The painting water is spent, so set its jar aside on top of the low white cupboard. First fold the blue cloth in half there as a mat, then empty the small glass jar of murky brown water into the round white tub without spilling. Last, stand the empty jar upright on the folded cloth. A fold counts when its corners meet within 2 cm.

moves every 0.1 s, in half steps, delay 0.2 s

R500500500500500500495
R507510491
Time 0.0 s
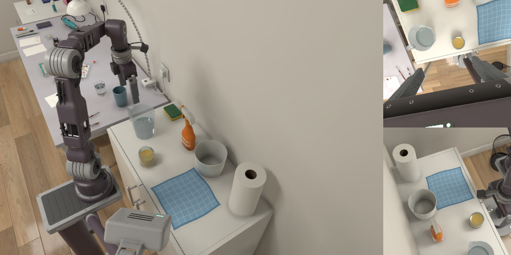C547 R447677459500600500553500415110e424603401

R519526477500500500487
R536546457
R551562443500500500482
R558572434
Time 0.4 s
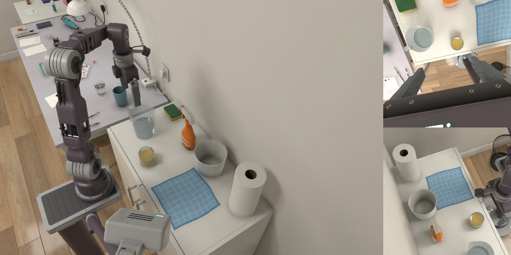C547 R449680456500600500553500415098e425603400

R560574431500502500491
R559574429
R559574429498500499491
R560574431
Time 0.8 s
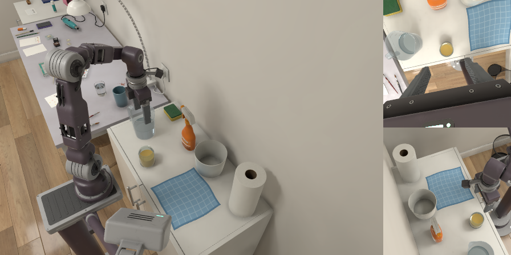C547 R460695443499600500552501415080e427602397

R560574431500500497492
R562576429
R560574431498502499491
R560574431
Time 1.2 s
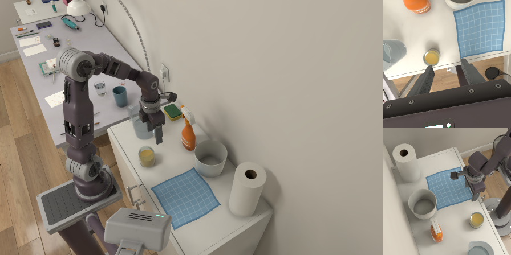C547 R472710430499600501552501415063e432603400

R560574431498500499492
R560576431
R562576432500500497491
R562576432
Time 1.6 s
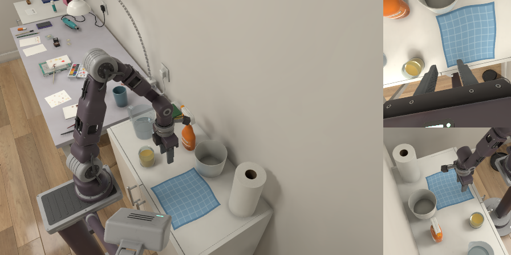C547 R484725416499600500552501414046e445608406

R563576430498500499491
R562576432498500499500
R562576432498500499496
R561576433
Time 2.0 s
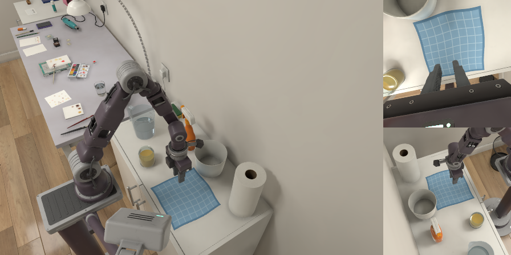C547 R496740402499600500552501414028e465617406

R561580433500502497500
R554578438
R548574446
R541560458
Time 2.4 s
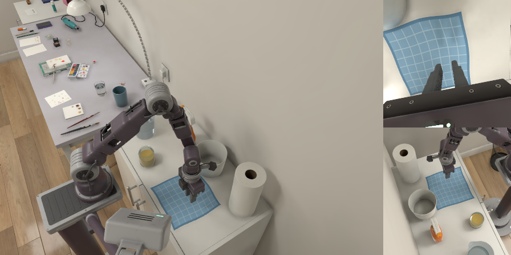C547 R507755388499600500551501414024e482629398

R531546471
R519526482
hold
hold
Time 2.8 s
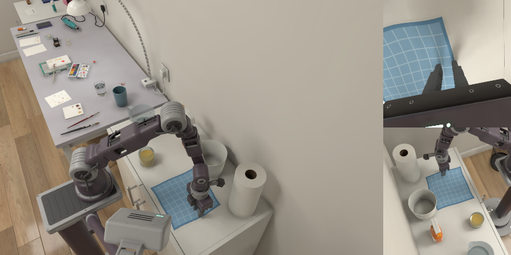C547 R514766381500600500551500414024e492641391

R502500501
hold
hold
hold
R501508498
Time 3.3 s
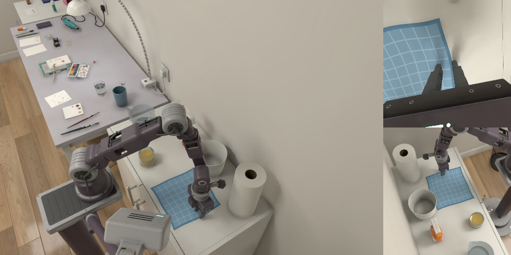C547 R515767380500600500551500414024e493642390

R502518497
R502522497
R501514498
R498508499
hold
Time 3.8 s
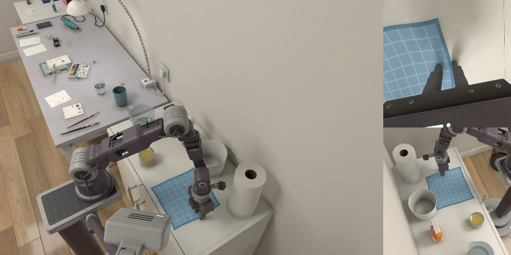C547 R515769380500600500551500414024e495645390

R498506499
R498504499499500502490
R498504499499500502490
R500504500500500500490
hold
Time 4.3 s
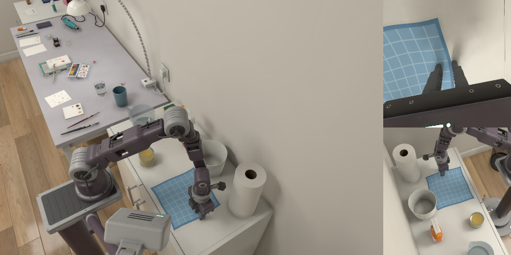C547 R515769380500600500551500414024e495645390

R498506499500500500491
R497504500499500502504
hold
R499504502500500500497
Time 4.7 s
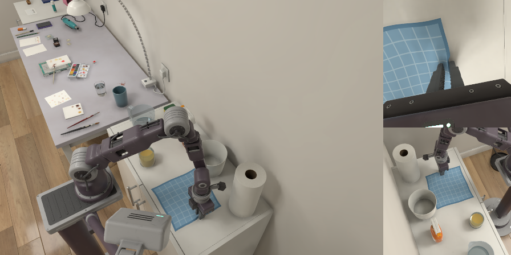C547 R515769379501600500551500414014e495645390

hold
R498506499500500500504
hold
R497504500
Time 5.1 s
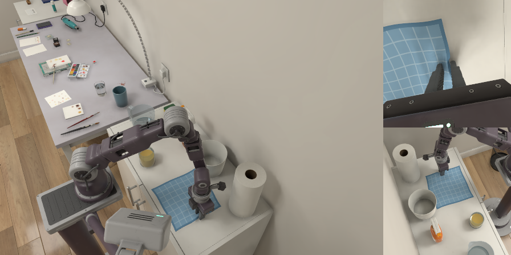C547 R515769380501600500551500414018e495645390

R500504500500500500497
hold
hold
R498504499500500500496
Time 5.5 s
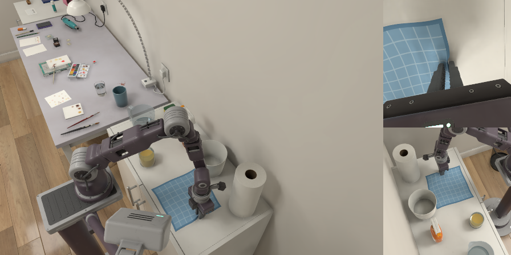C547 R515769380500600500551500414012e495645390

R498504499
R498504499499500502504
R498504499499500502495
hold
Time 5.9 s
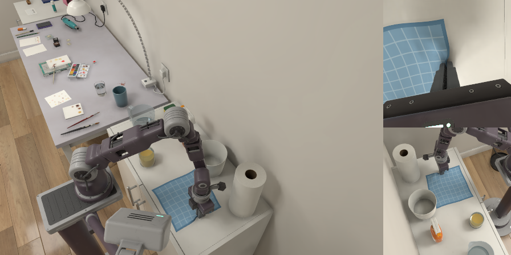C547 R515769380500600500551500414004e495645389

R499506502
R499504502
hold
hold
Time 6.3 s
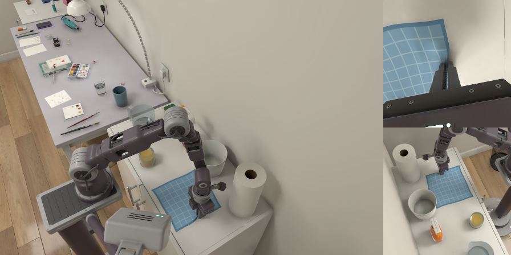C547 R515769380500600500551500414004e495645390

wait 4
R498500499491500495500
R500496497480500489500
R502490494472500483500
R502484494467498481500
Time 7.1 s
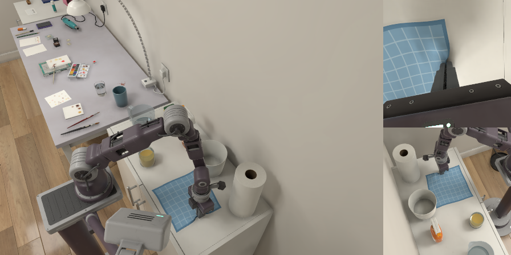C547 R515769379502600497551496414002e494645391

R502482494465500480500
R502484497465500480500
R502486497465500480500
R501488498465500480500
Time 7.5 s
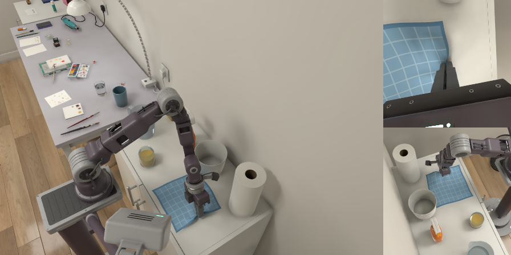C547 R516766378514596476549472417002e489647414

R499488502463500479500
R498490503463500479500
R497492508465500480500
R494494511465500480500
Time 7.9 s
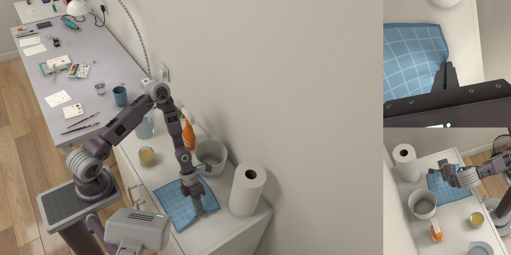C547 R516764378527585454543447427002e476659440

R488496518465500480500
R484496526467498481500
R483496530474498484500
R485498529483500489500
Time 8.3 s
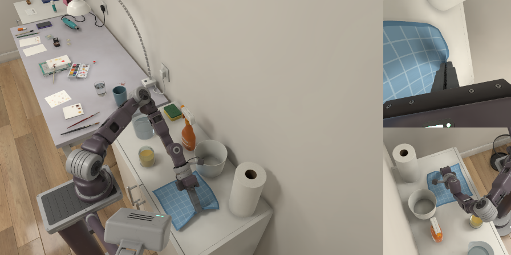C547 R514763381538567436534426442002e455681458

R483500528491500495500
R483502528
R482500529
R483500528
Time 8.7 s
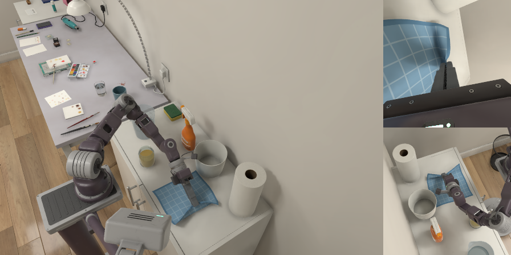C547 R511762387542557430529418451002e437696463

R483500528
R483500528
R482500532502500501500
R479500537503500502500
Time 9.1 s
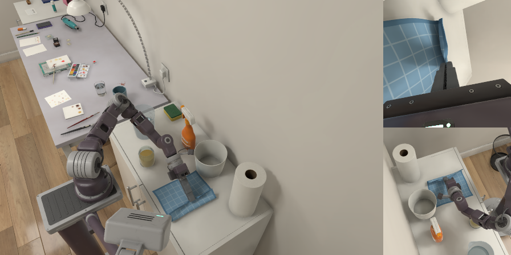C547 R507762392542557430530418451002e431695464

R473502547508502503500
R466502555511502506500
R464502558515500510500
R465504559518500512500
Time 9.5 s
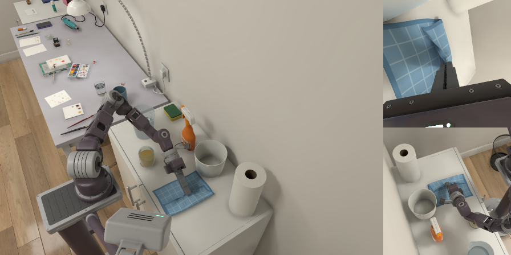C547 R503762401541560432531420448002e426693465

R470506550524500514500
R475508544529500518500
R480508535531500519500
R482508532528500517500
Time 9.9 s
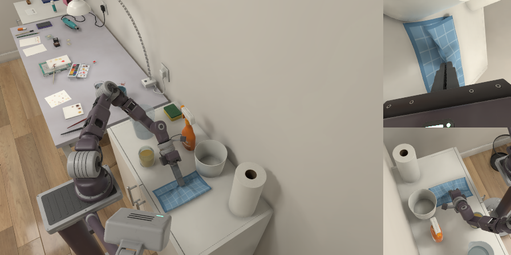C547 R496763411536572441537431438002e423681466

R483510528517500511500
R485512522
R492510514502500501500
hold
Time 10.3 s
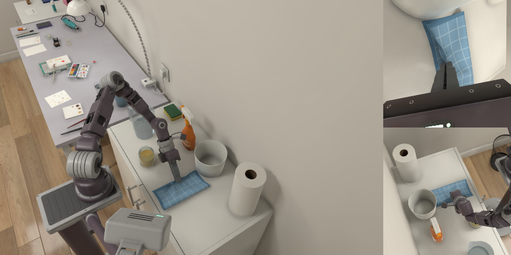C547 R492765418528584453543445428002e431667463

hold
hold
hold
R500500500500500500512
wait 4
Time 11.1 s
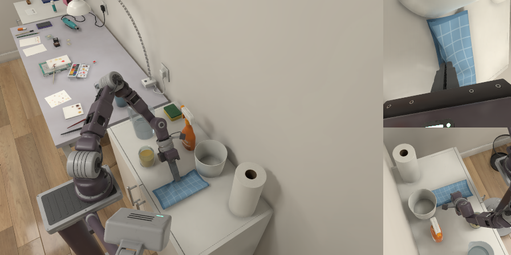C547 R492766419528584453543446428002e430668464

hold
R498490503
R493474512
R483452522508504499500
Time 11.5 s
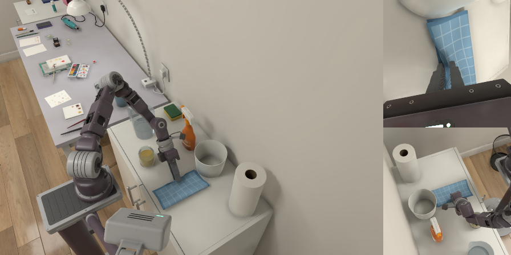C547 R492766419528584453543446428014e430668464

R472436532521510499500
R465434534535514497500
R463446534545516495500
R461456536550516489508
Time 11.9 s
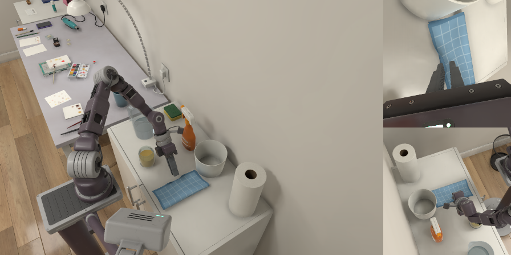C547 R488757422527587458541450424014e427657461

R463462537549516483500
R463466534546514475534
R461466530541516468500
R454472529534514461540e481464469
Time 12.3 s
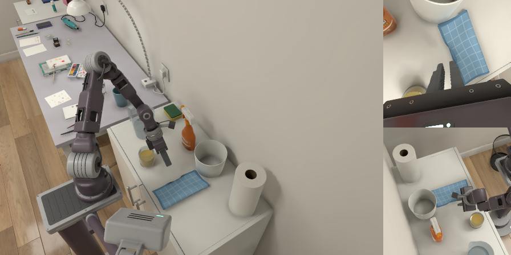C547 R481748430531594484530475408014e426635449

R448482533529512457534e470498499
R443492536526514454540e455532528
R435504543528518458530e443562549
R434512542523522462500e455574553
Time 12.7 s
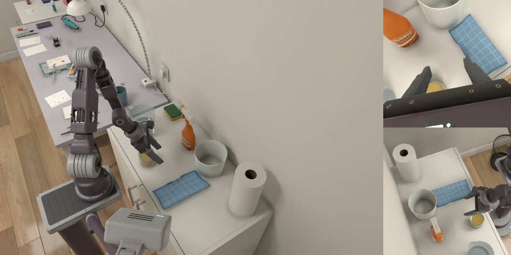C547 R472742436553584503517493402080e422627443

R439514531513524464500e474574548
R453512521500522472500e493566541
R463510517492516478500e506554531
R480506512490510487500e512536520
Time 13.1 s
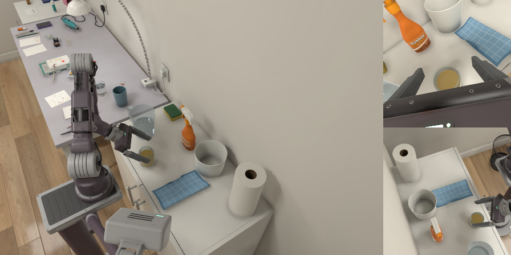C547 R459744443575566505502505400110e413640453

R492504507
hold
hold
hold
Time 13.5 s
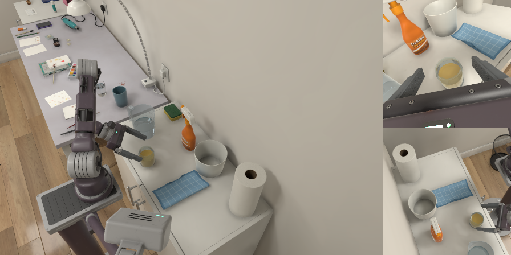C547 R454745445582557495494500400110e414648457

R508516499e515518510
R514532498e531540519
R522550497e544562528
R525560497e553574527
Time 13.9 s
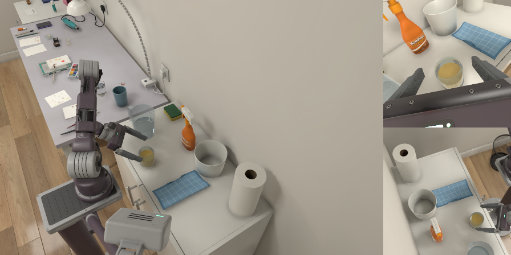C547 R455747445582557496494500400110e415649458

R528562497e551576523
R524558499e536564516
R518546499
R512532497
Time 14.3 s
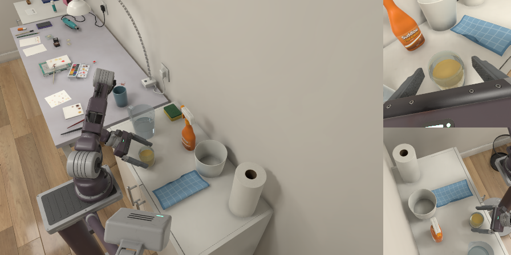C547 R460758445582557495494500400110e424663463

R507516498
R503506500
hold
R500500500500500500460
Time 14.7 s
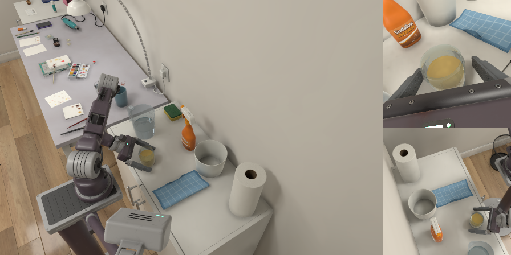C547 R462764444582557496494500400110e426670464

R500500500500500500460
R500500500500500500460
hold
R500500500500500500462
hold
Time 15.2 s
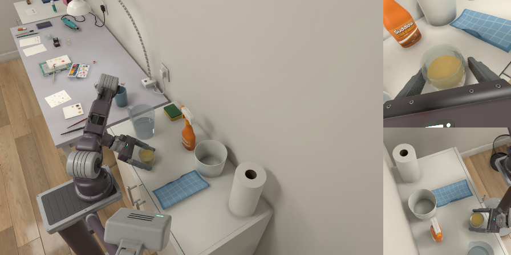C547 R462764445582557496494500400083e426670464

hold
hold
hold
hold
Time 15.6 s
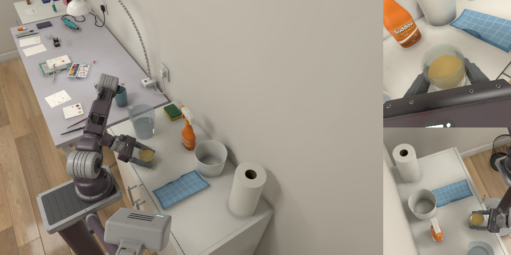C547 R462764445582557496494500400070e426670464

hold
hold
R506484499
R513466500
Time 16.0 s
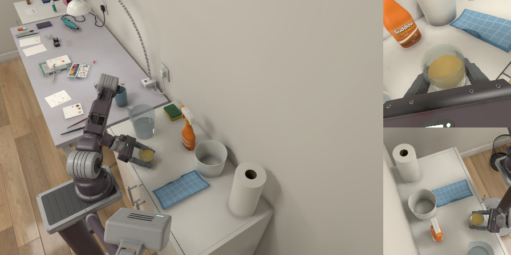C547 R462764445582557496494500400070e426670464

R526440503
R536420503
R550412499498498499500
R561416495498494499500
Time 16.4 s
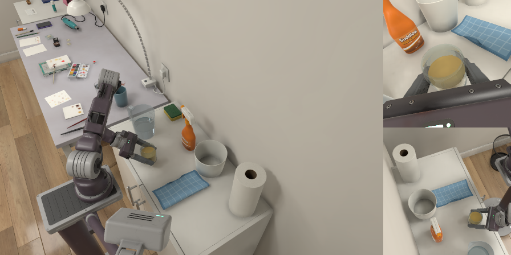C547 R465756445581558496495500400070e429663463

R573430492500488497500
R580438490501484498500e553436453
R586448492501482498500
R591454495501484498500
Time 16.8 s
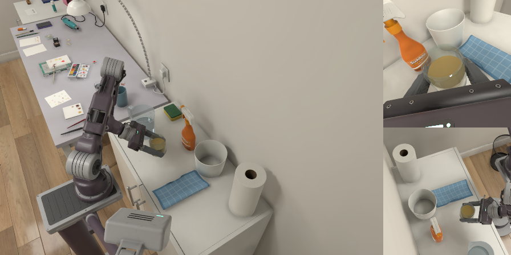C547 R478741444581558500500500400070e437645454

R593468505506488505500
R595478512514492511500
R594490524520496516500
R592496532523498519500
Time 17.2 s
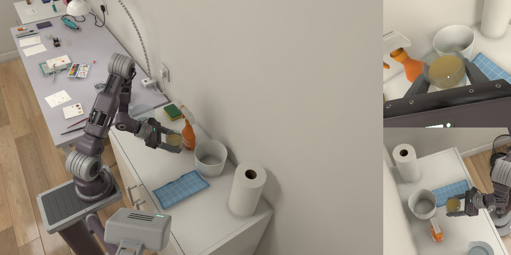C547 R496733444579560510510503401070e449634442

R588500537523500519500
R579502535522500517500
R566502532519500515500
R553502524516498512500
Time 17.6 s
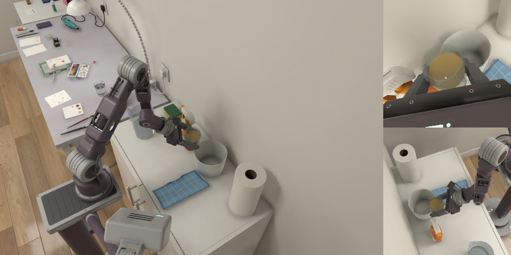C547 R514733449571567520510519402070e461627429

R529500515
R512500507
hold
hold
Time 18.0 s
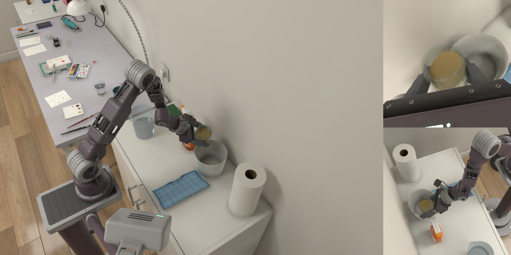C547 R523733453566570526509528404070e467627423

hold
hold
hold
R499500502
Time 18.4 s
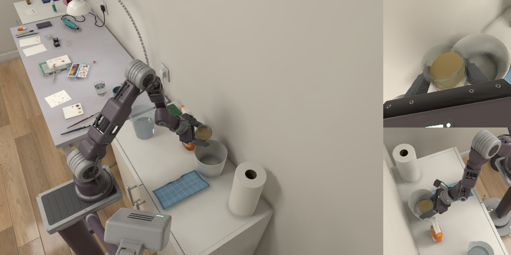C547 R523733453566570526509528404070e467628423

hold
hold
R499498502
hold
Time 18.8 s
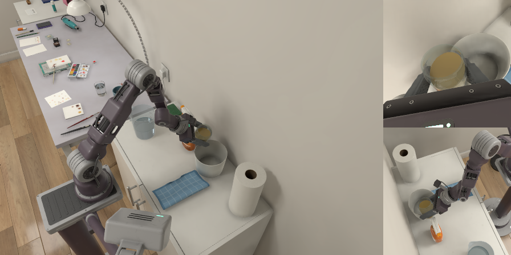C547 R523733454566570526509528404070e467628423

hold
R497498498505500507500
R494498495512500514500
R491498493518500522500
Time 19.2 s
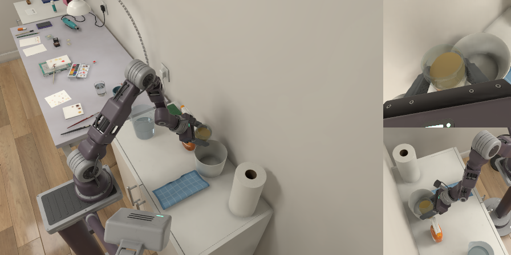C547 R523733454566570526509528404070e467628423

R489498491522500527500
R491496493523498529500
R491494495520498526500
R494494498517500521500
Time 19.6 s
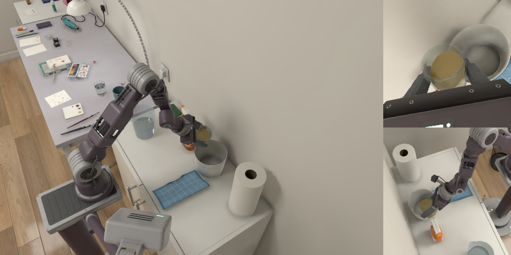C547 R521733452555576536503541409070e471625414

R494494501513500516500
R496494502511500512500
R498496503511500509500
R498496503511500509500
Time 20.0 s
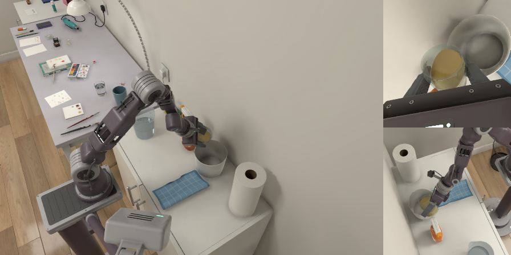C547 R520732452544578544497550414070e475624403

R499498502508500509500
R497498500508500509500
R496498502508500509500
R499496502510500510500
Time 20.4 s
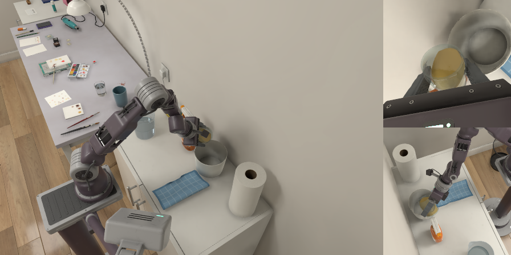C547 R519732453539578549494555417070e478625397

R499496502510500510500
R499498502510500510500
R496498502508500509500
R499498502508500509500
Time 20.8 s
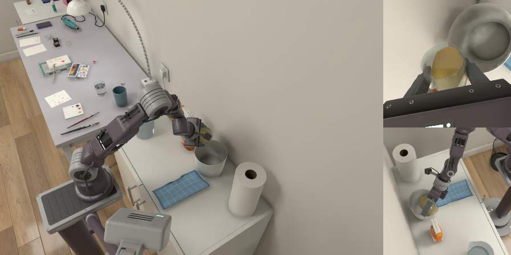C547 R519732453534577554490560421070e481626392

R499496502509500507500
R499498502511500509500
R497498500510500510500
R500498500510500510500
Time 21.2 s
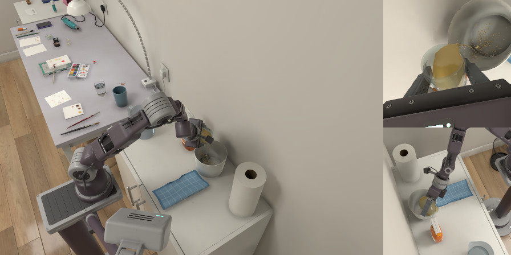C547 R519731454529575559486564424070e483628386

R499496502510500510500
R500496500510500510500
R498498499510500510500
R500498500510500510500
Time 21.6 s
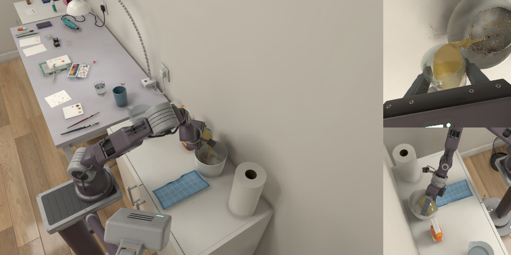C547 R518731454524573564482568429070e486631380

R499498502510500510500
R499498502510500510500
R500498500510500510500
R498498499511500512500
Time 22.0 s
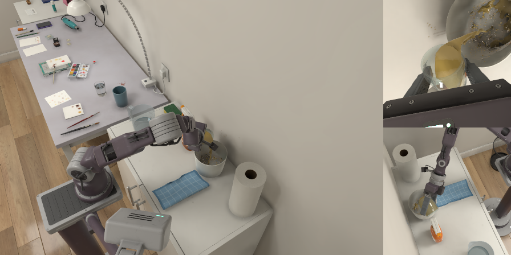C547 R518731454518571568477571433070e488635374

R501498498513500513500
R501496498514500514500
R501496498514500514500
R500496500514500514500
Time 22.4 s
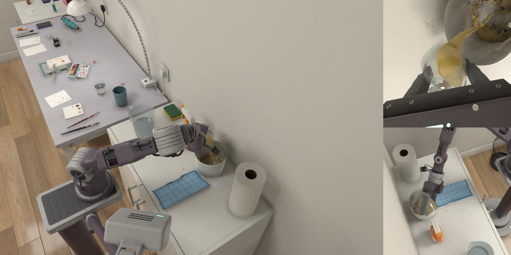C547 R518731454513566574471574439070e491639368

R501498498516500515500
R502496497518500519500
R502496497519500521500
R502496497524500524500
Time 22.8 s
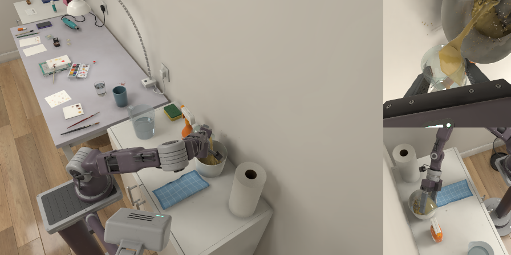C547 R518730454506559580463576447070e493646362

R505496494526500526500
R508494493526500528500
R508494493528500530500
R509492492528500530500
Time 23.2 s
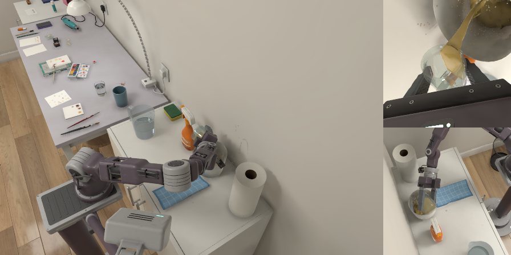C547 R519729453497546589450576459070e496658353

R509490492526500526500e505558481
R509492492519500521500e505538494
R505494494516502515500e504524501
R502494497510500510500
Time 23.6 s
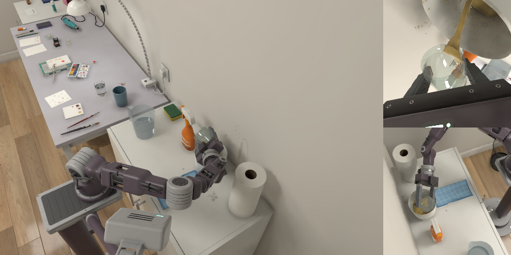C547 R521728451490528595436571472070e497671348

hold
hold
hold
R500500500
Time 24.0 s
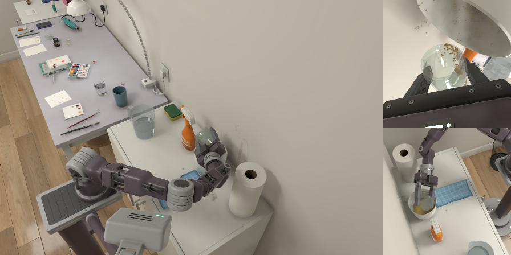C547 R521727451488522597431569476070e498674349

hold
hold
hold
hold
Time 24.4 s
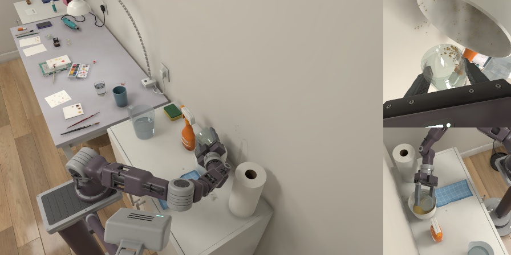C547 R521727451488522597431569476070e498674349

hold
hold
hold
hold
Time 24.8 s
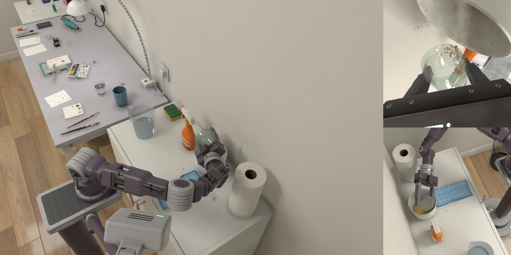C547 R521727451488522597431569476070e498674349

hold
hold
hold
hold
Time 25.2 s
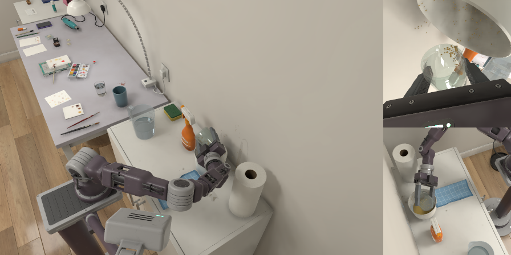C547 R521727451488522597431569476070e498674349

Re503486512
Re506472528
Re508464537
R499500502e508464542
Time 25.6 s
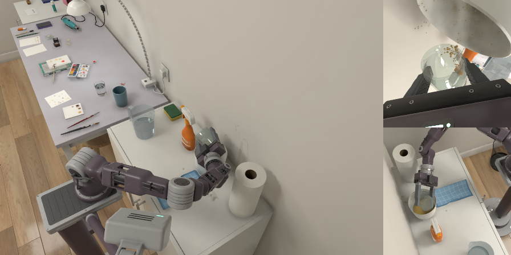C547 R521727451489522597431569476070e498673349

R500502500494502498500e503460535
R501504498485504493500e496450525
R500506497470508486500
R501510496458510482500
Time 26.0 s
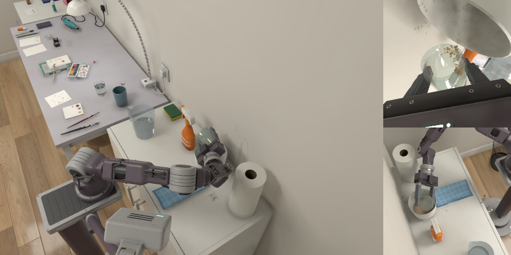C547 R521727451490525596432569475070e499666357

R502512491451512479500
R502510488449512477500
R500510484449512477500
R496508479447514476500
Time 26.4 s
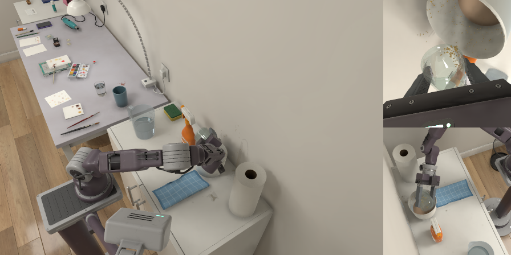C547 R522729449501551586438568460070e495650363

R488506467449514477500
R476502453449514477500
R469502439448512479500
R464500433448512479500
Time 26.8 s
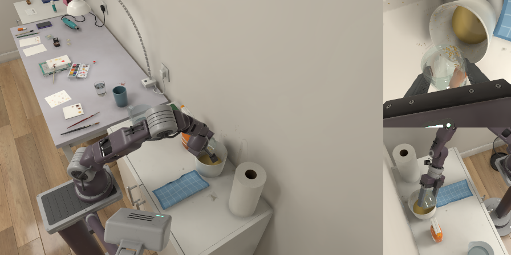C547 R520731444519576562444560443070e486631377

R462500429446514478500
R461502428446514478500
R462506432448514479500
R467510435448514479500
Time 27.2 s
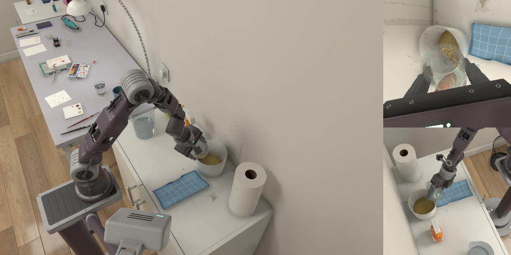C547 R514731431536588531447546429070e469617395

R470522438446514478500
R471532441446514478500e424572657
R472548445445514476500e434606657
R476562450445514476500e430646662
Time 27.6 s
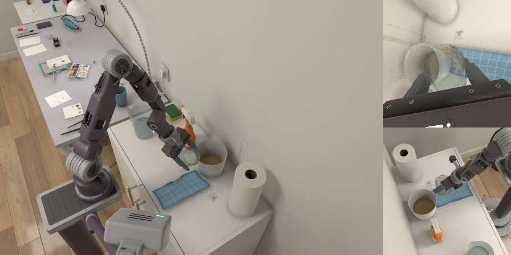C547 R507733419551586496446528421070e451618423

R482572458447512476500e430672646
R487576464449512477500
R488578473458510482500
R487580482475508493500
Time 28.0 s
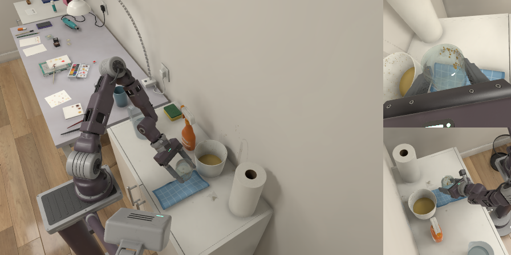C547 R503745409562569462441509420070e438643453

R492572491491504498500
R497554498
R500534500
R499520502
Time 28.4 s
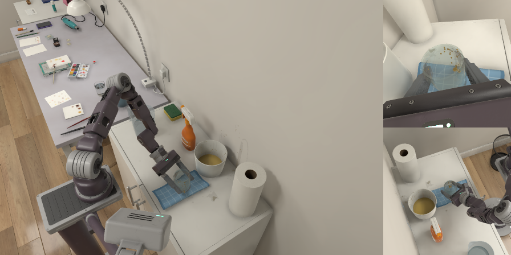C547 R502760406564557449438500422070e437668462

R499510502
R499506502500500500500
hold
hold
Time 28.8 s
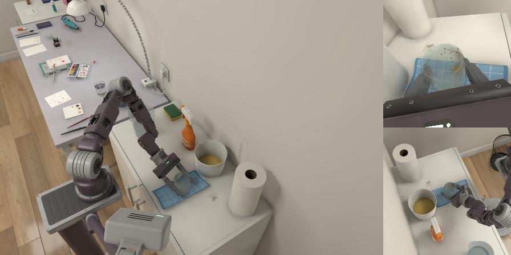C547 R502763406564557449438500422070e437673463

R500500500
hold
hold
hold
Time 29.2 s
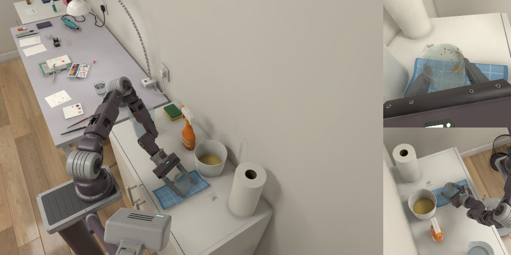C547 R502763406564557449438500422070e437673463

hold
hold
hold
hold
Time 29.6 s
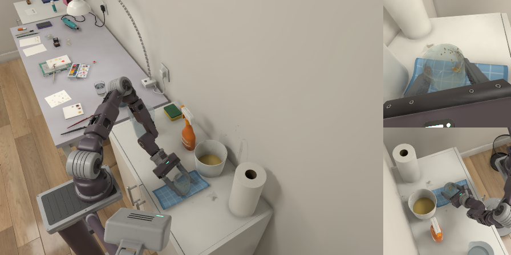C547 R502763406564557449438500422070e438673463

hold
hold
R500500500500500500532
hold
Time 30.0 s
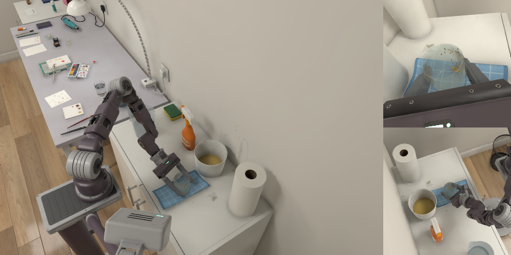C547 R502763406564557449438500422070e438673463

hold
hold
hold
hold
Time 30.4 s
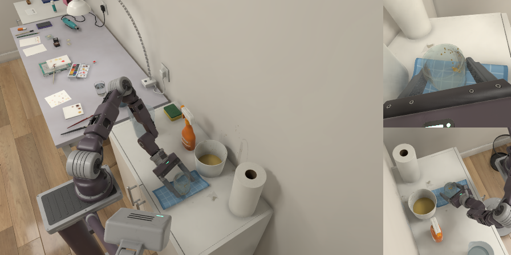C547 R502763406564557449438500422097e438673463

R495494503
R487482510
R475464518
R466444527
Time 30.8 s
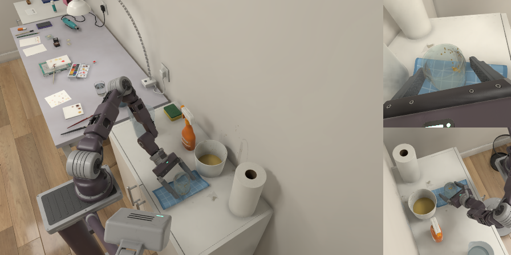C547 R501763407564557449438500422102e437672463

R465428528
R471418523
R482416513
R489416507
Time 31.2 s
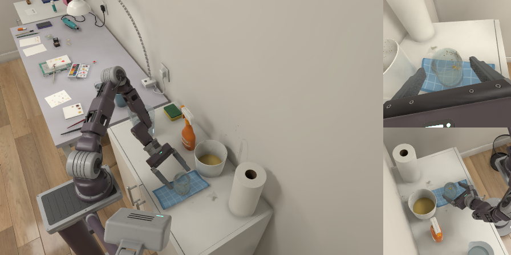C547 R495751412564558450438500421102e435658460

R495426503
R498440503
R499458502
hold
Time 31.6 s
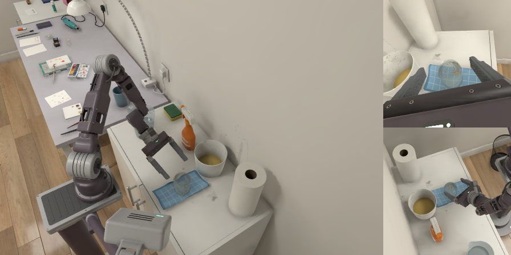C547 R492736413564558450438500421102e434640452

hold
R500500500
hold
hold
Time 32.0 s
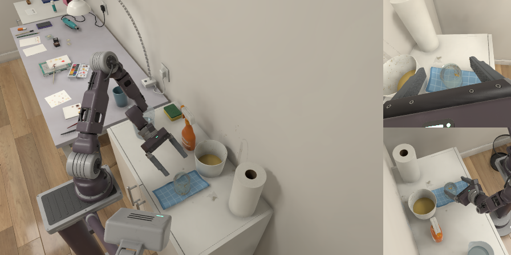C547 R492732413564558449438500422102e434634448

hold
hold
hold
R501500498
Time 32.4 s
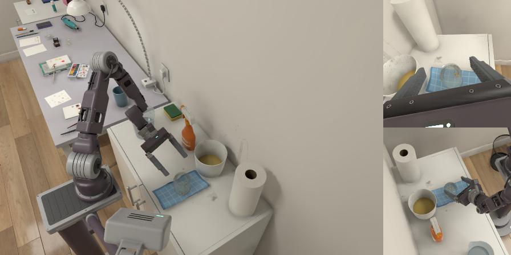C547 R492732413564557449438500422102e433634448

hold
hold
hold
hold
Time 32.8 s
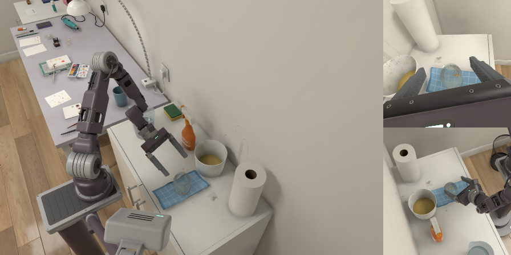C547 R492732413564557449438500422102e434634448

hold
hold
hold
hold
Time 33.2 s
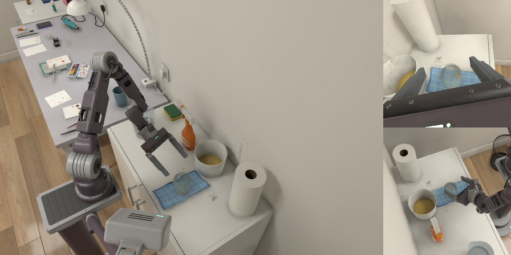C547 R492732413564557449438500422102e434634448

hold
hold
hold
hold
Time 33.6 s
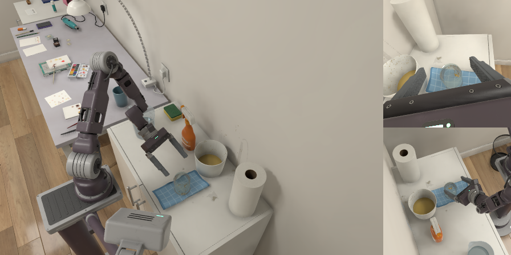C547 R492732413564557449438500422102e434634448

hold
hold
hold
hold
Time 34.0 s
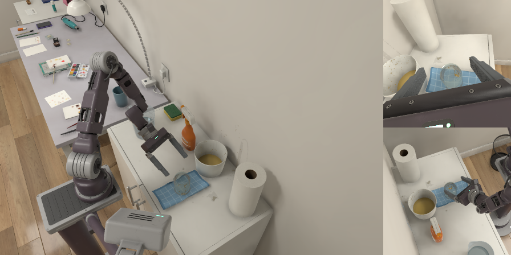C547 R492732413564557449438500422102e434634448

done
